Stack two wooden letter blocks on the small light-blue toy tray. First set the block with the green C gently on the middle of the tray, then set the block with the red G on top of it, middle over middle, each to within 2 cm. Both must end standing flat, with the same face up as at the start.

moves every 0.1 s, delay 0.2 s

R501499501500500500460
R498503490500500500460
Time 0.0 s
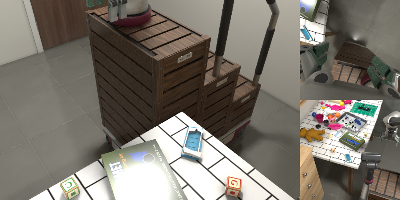C540 R471583447501600500438501578112

R495511474500500500460
R492518458
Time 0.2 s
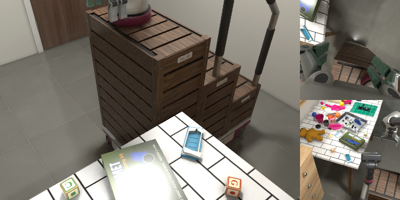C540 R471584446501600500438501578112

R491522450500500501460
R489523447499500501472
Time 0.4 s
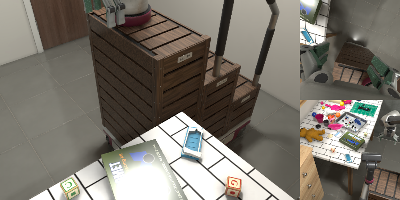C540 R469588437501600500438500578094

R489523446
R489522446
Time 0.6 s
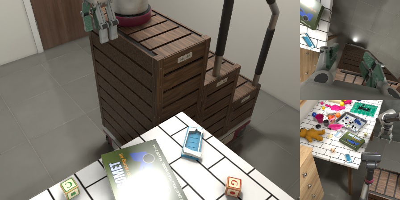C540 R467592427501600501438500578072

R489523446
R489523446
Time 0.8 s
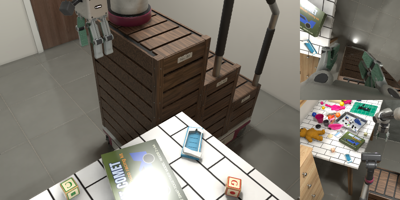C540 R465597416501600501438500578066

R489523446
R489523446
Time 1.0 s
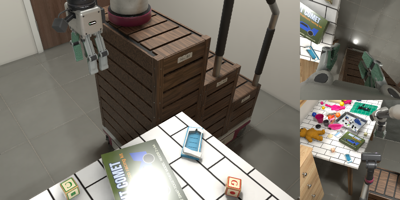C540 R463602404501600501438500578066

R488523446499499500500
R489523446
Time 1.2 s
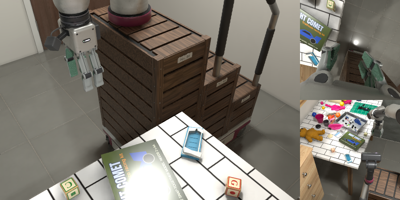C540 R460607393501600501438500578066

R489523446
R489523447
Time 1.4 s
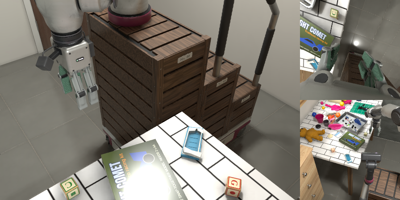C540 R458612382501600501437500578066

R488524447
R489526448
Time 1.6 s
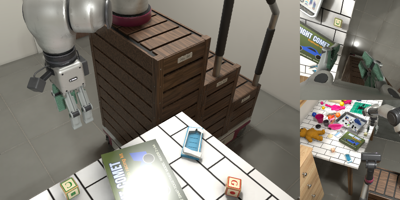C540 R456617371501600501437500578066

R490529450499500501500
R492528460
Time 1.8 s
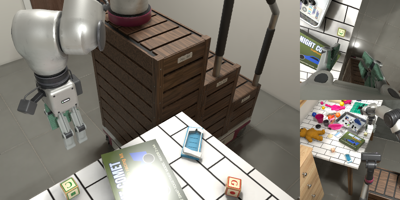C540 R454622361501600501437500578066

R494526472
R496519484
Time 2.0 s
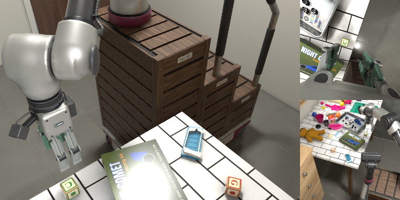C540 R452628352500600502437499578066

R499512493
R500504498
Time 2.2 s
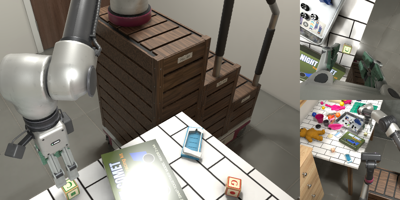C540 R451633348500600501437499578066

hold
R500498501
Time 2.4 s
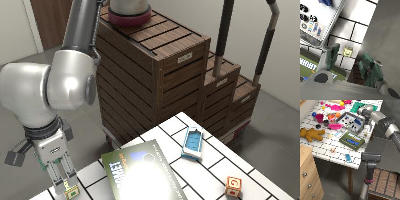C540 R451635347500600501437499578066

hold
hold
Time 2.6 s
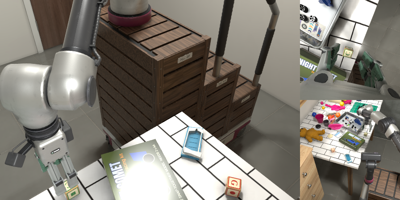C540 R451635347500600501437500578066

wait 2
R500497502
R500496502
hold
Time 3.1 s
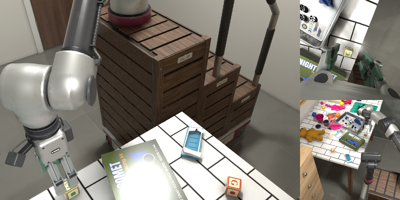C540 R451635347500600500437500578066

hold
R501498502
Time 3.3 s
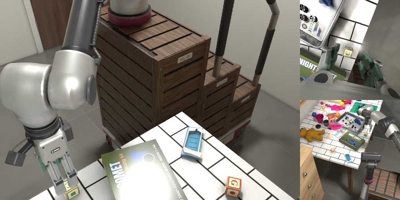C540 R451634347500600500437500578066

hold
hold
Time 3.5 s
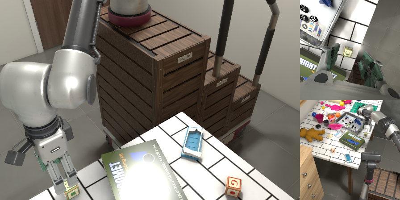C540 R451634347500600500437500578066

R503508502
R507519502499501500500
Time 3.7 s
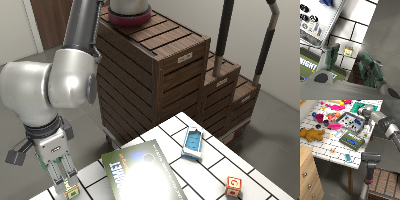C540 R451634347500600500437500578066

R509527503
R507525503499501500485
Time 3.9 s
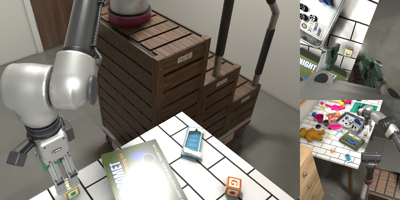C540 R453638348500600500437500578066

R504521503
R502516502
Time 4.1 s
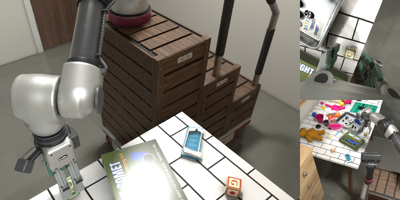C540 R454644348500600500438500578066

R501508501
R500502501
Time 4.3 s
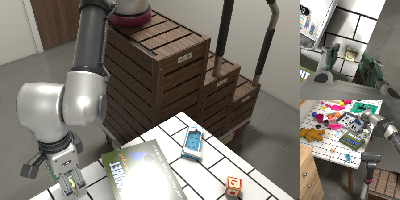C540 R455648348500600500438500578066

R500499501
R500498501500500500460
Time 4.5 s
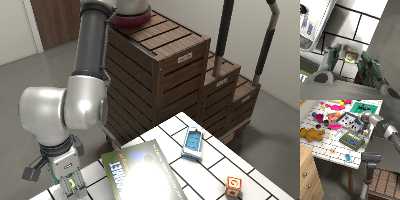C540 R455649348500600499438500578051

R500498501500500500460
R500498501500500500460
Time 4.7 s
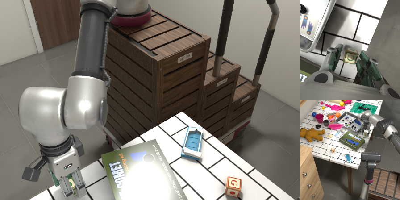C540 R455649348500600499438500578039

hold
hold
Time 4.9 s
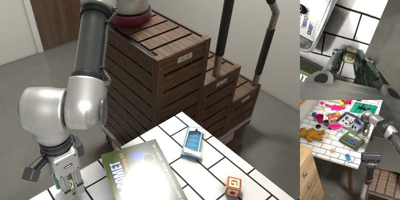C540 R455649348500600500438500578033

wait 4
R501483502500499500500
R504467503500497500500
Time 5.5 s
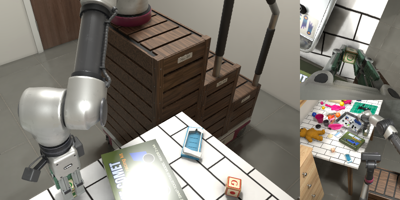C540 R455649348500600500438500578033

R515455508500494500500
R528457515500491500500
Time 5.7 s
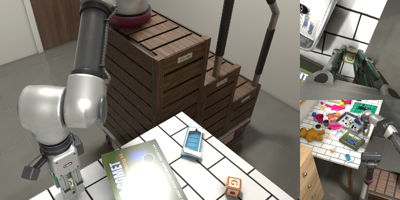C540 R455643348500600499437501577033

R542469521500489500500
R550484525501488500500
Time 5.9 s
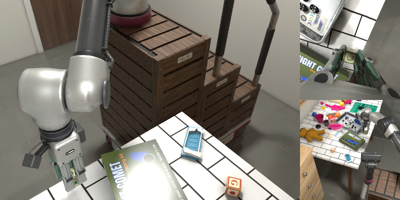C540 R460635351500600499432501574033

R554496528501488500500
R555497529500488500500
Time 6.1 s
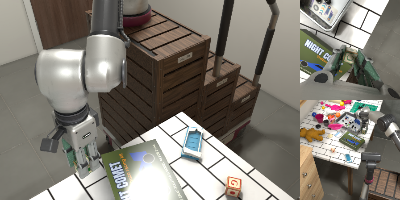C540 R470631356500600499426500568033

R555497529500489500500
R555498528501489500500
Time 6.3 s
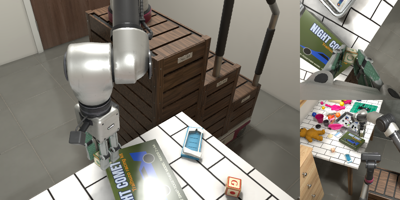C540 R481631361500600499421500561033

R554498528501489499500
R555498528501488499500
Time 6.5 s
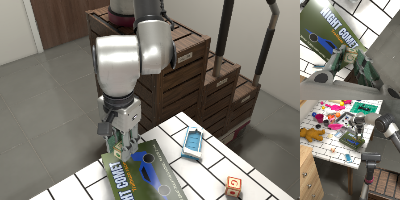C540 R492631367499600500417500555033

R555498528500488499500
R555498528500488500500
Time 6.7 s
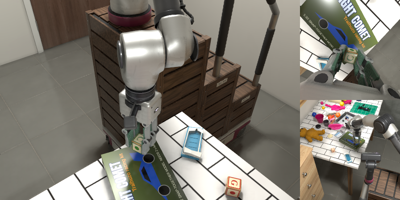C540 R502631373500600500412500548033

R554499529500489500500
R553502527500489499500
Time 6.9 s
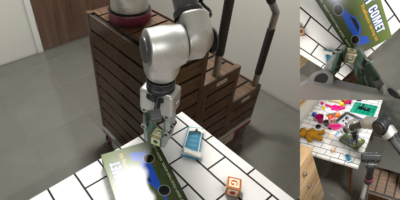C540 R513631378499600500409500541033

R544510523501491499500
R533518518501493499500
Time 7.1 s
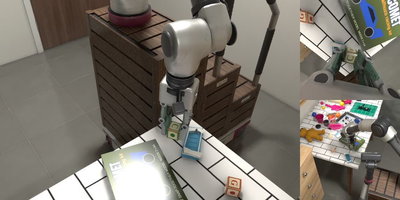C540 R524632384499600500406499533033

R519521511
R508518505
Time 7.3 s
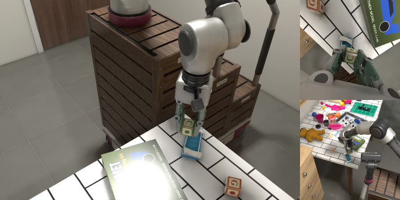C540 R531635388500600500404499529033

R501509501
R500502501
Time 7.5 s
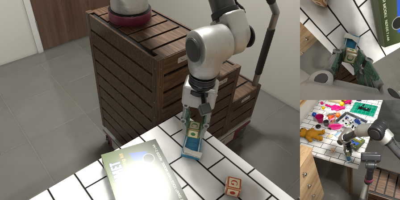C540 R533640389500600501404500528033

hold
hold
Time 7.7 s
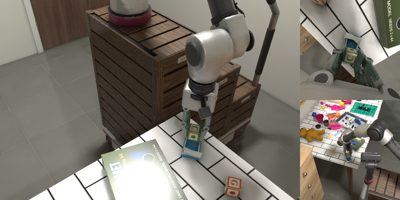C540 R533641389500600501404500528033

hold
R500503502499498500500
R501507503
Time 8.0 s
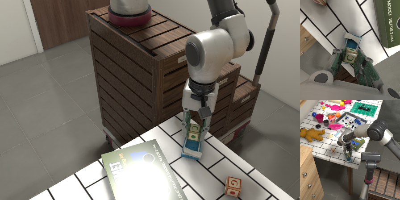C540 R533641389500600501404500528033

R501507503499498500500
R500504502
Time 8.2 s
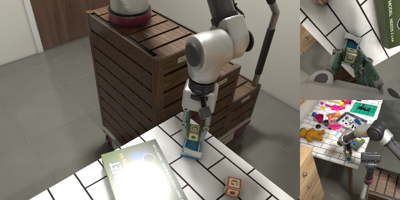C540 R533642389500600500403500526033

R500502501
R500501501
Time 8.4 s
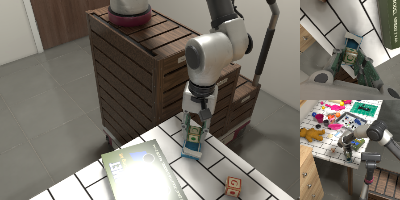C540 R534644389500600500403500525033

hold
hold
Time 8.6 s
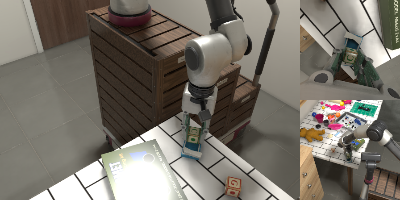C540 R534644389500600499403500525033

R500500501
R500502501500501501500
R500505501
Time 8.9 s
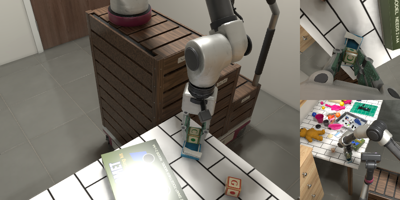C540 R534645389500600499403500525033

R501506501
R500506501501500500500
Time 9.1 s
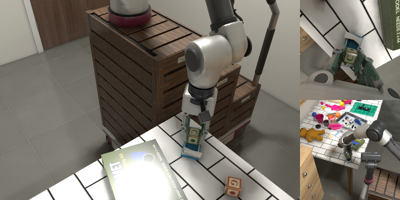C540 R534646389499600500403499526033

R500504501
hold
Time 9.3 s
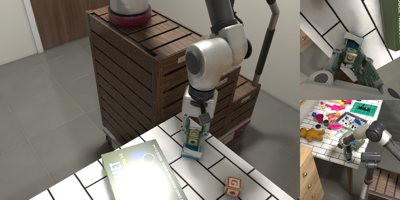C540 R534647389499600500403499526033

R500500501
hold
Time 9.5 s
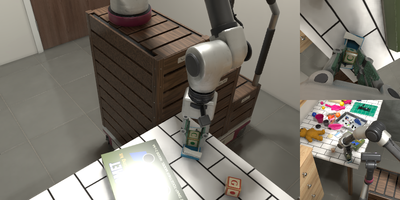C540 R534648389499600500403499526033

hold
R500500501500500500517
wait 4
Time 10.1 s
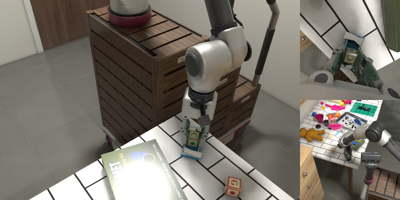C540 R534648389500600500403499526033

hold
R501488501499500500516
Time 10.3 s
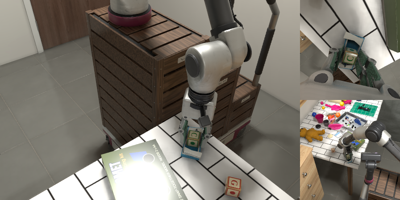C540 R534648389499600501403499526050

R502470499
R507459488498500500500
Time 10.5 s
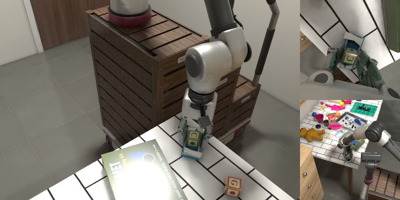C540 R534647389499600500403499526062

R515463471497500501500
R523475458497501501500
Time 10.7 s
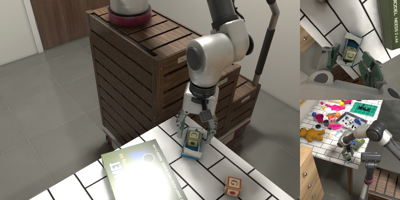C540 R535639387500600499403500526066

R528487451497501501500
R529495448496500501500
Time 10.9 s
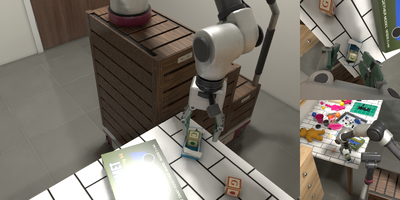C540 R539634379499600497404500526066

R529499448496500501500
R526501454496500500500
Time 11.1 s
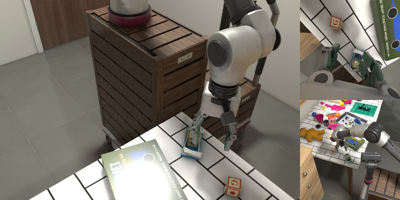C540 R545633369498600495404499527066

R521502463
R514503476498500500500
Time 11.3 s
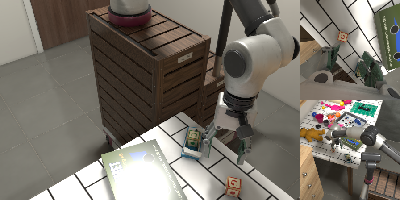C540 R550633359498600493404499527066

R508504487
R504503495
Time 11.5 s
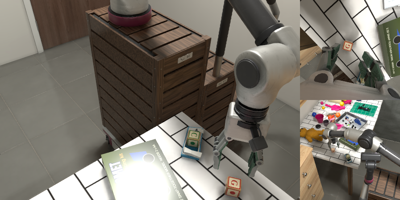C540 R553634353497600493404500527066

hold
hold
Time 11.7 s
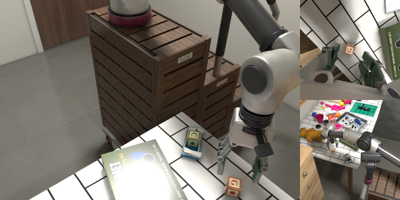C540 R554635352497600492404500527066

hold
R500510501499501500500
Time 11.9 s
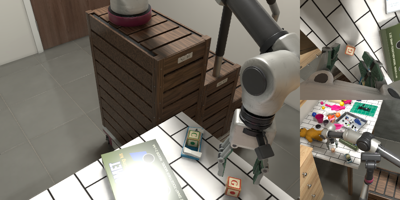C540 R554635352498600492404500527066

R500521501
R500528501
R500523500500500499485
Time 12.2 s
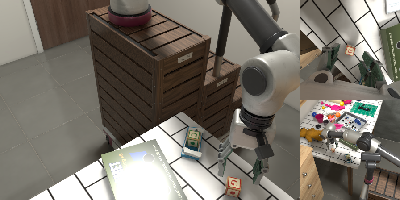C540 R554638352497600491404500527066

R499519500
R499513499499500500500
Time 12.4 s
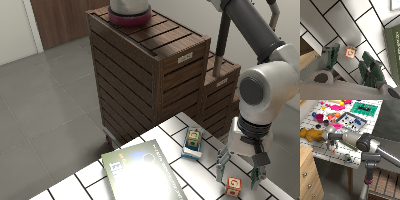C540 R554643352497600491404500528066

R500507501
hold
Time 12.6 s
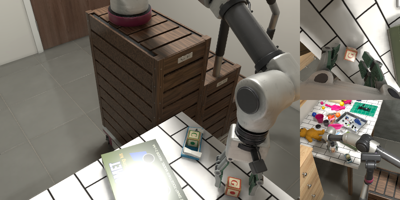C540 R554647351498600492404501528055

R500498501
R500498501500500500460
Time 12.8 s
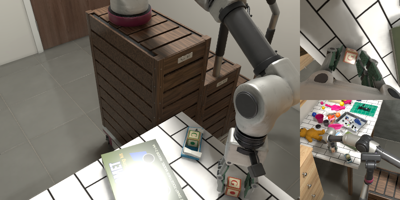C540 R554649351498600491404500528051

R500498501500500500460
R501498501500500500461
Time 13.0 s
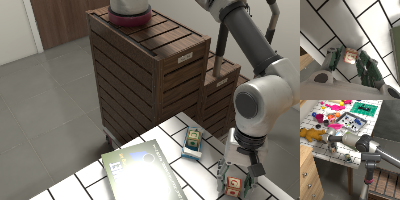C540 R554649351498600491404500528048

hold
hold
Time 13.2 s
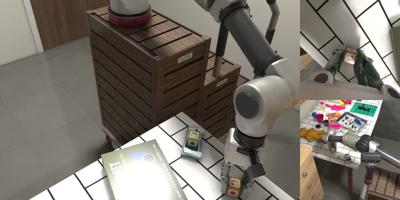C540 R554649351498600491404500528033

hold
hold
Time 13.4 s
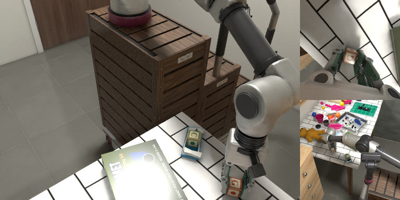C540 R554649351498600491404500528033

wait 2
R499484501
R499469503
R497453507
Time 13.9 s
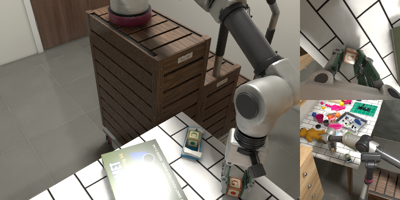C540 R554648351498600491404500528033

R494451514
R487456526
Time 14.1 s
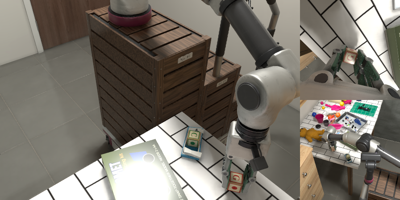C540 R554639352498600491404500527033

R481468538
R477482547501499500500
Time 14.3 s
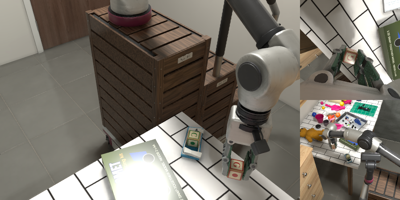C540 R552630356498600491404501527033

R476492550
R475498551
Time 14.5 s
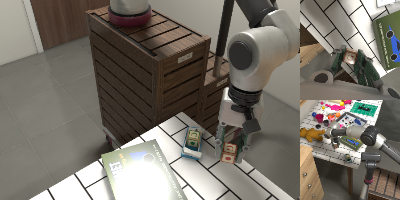C540 R547626365498600491404501527033

R476499550
R479503545
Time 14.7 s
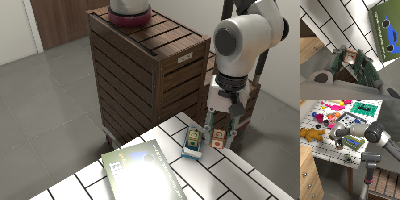C540 R542626375498600491404501527033

R483507536501499500500
R490511522
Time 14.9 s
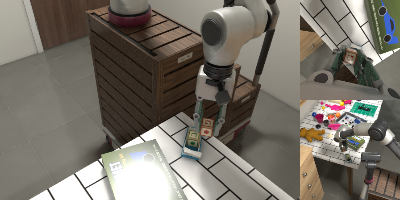C540 R537627384498600491404501527033

R495512510
R499508504
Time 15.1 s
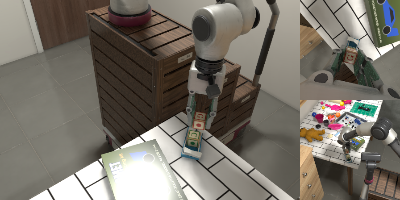C540 R534629389498600491403501526033

R500502502
hold
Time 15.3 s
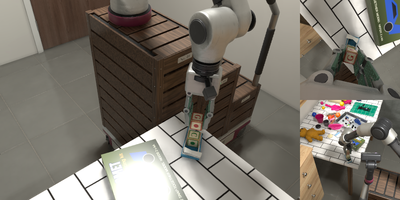C540 R534632389498600492403500526033

hold
hold
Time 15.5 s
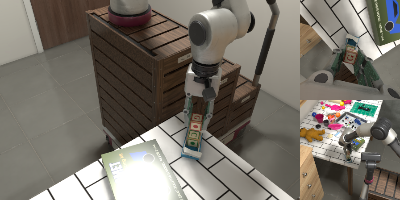C540 R534631390498600492403500526033

hold
R499504501
R499510501500500501500
R499514501
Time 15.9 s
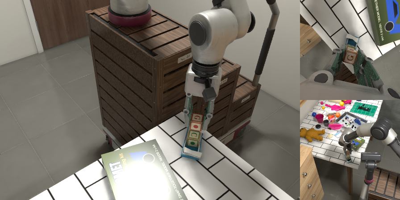C540 R534632389498600492403500526033

R500512501
R499509501499501500500
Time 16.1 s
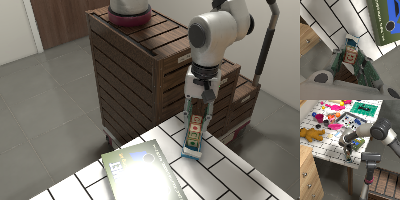C540 R534635389498600492403500526033

R499507501
R500505501
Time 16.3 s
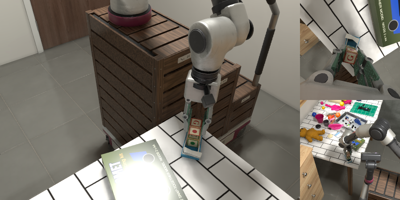C540 R534637389497600492403499526033

R500504501
hold
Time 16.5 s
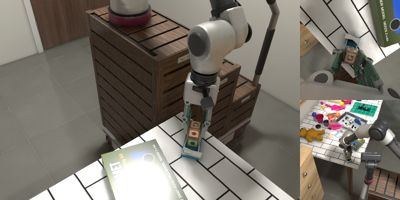C540 R533639389497600491404500527033

hold
R500500501500500500517
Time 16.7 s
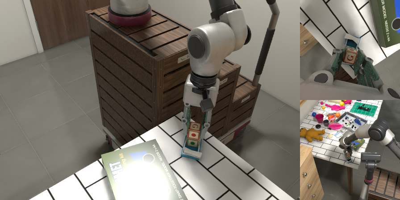C540 R533640389497600491404500527033

hold
hold
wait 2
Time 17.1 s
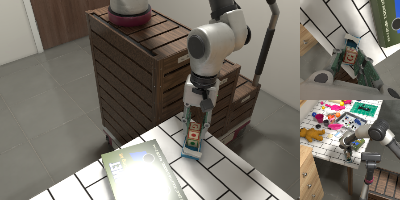C540 R533640389497600491404500527033

hold
R500495502500500500516
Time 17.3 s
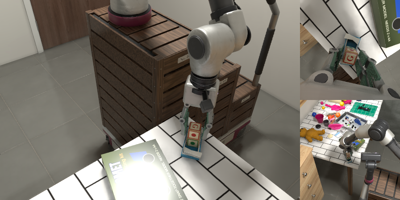C540 R533640389497600492404500527050

R501480502
R501463501
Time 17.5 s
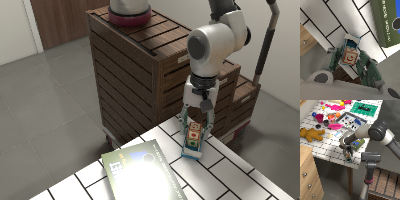C540 R533640389497600492404500527062

R500452500
R499452501
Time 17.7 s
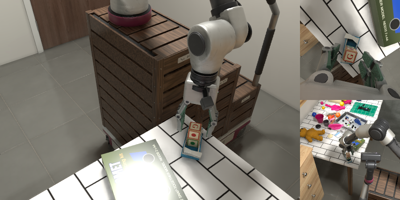C540 R534633389497600491404500527066

R500459501
R501469501
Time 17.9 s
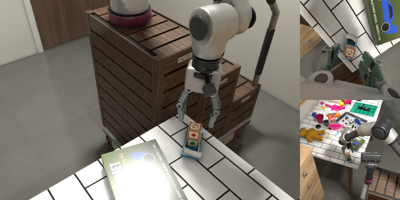C540 R533624389498600491404500527066

R501483501
R500492501
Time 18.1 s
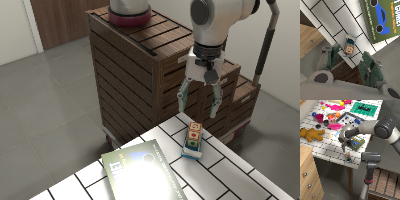C540 R533617389498600491404500527066

hold
hold
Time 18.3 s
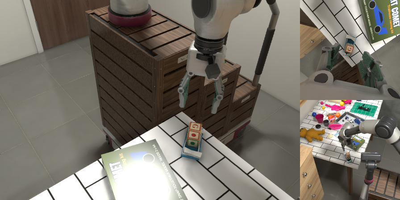C540 R534616389497600492404500527066

hold
hold
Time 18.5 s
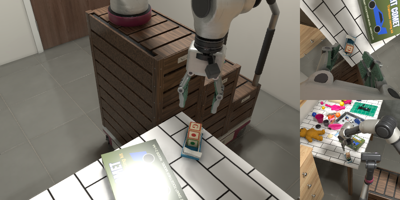C540 R533616389497600492404500527066

hold
hold
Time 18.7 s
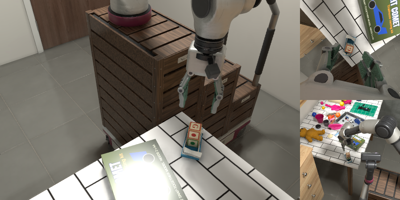C540 R533616389497600492404500527066

hold
hold
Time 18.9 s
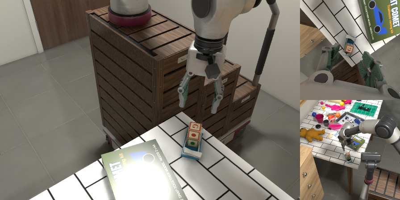C540 R533616389497600492404500527066

hold
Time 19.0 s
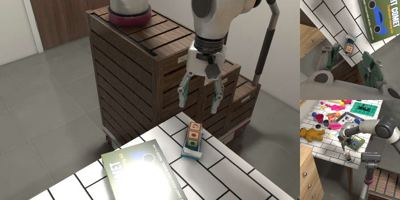C540 R533616389497600492404500527066

hold
hold
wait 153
done
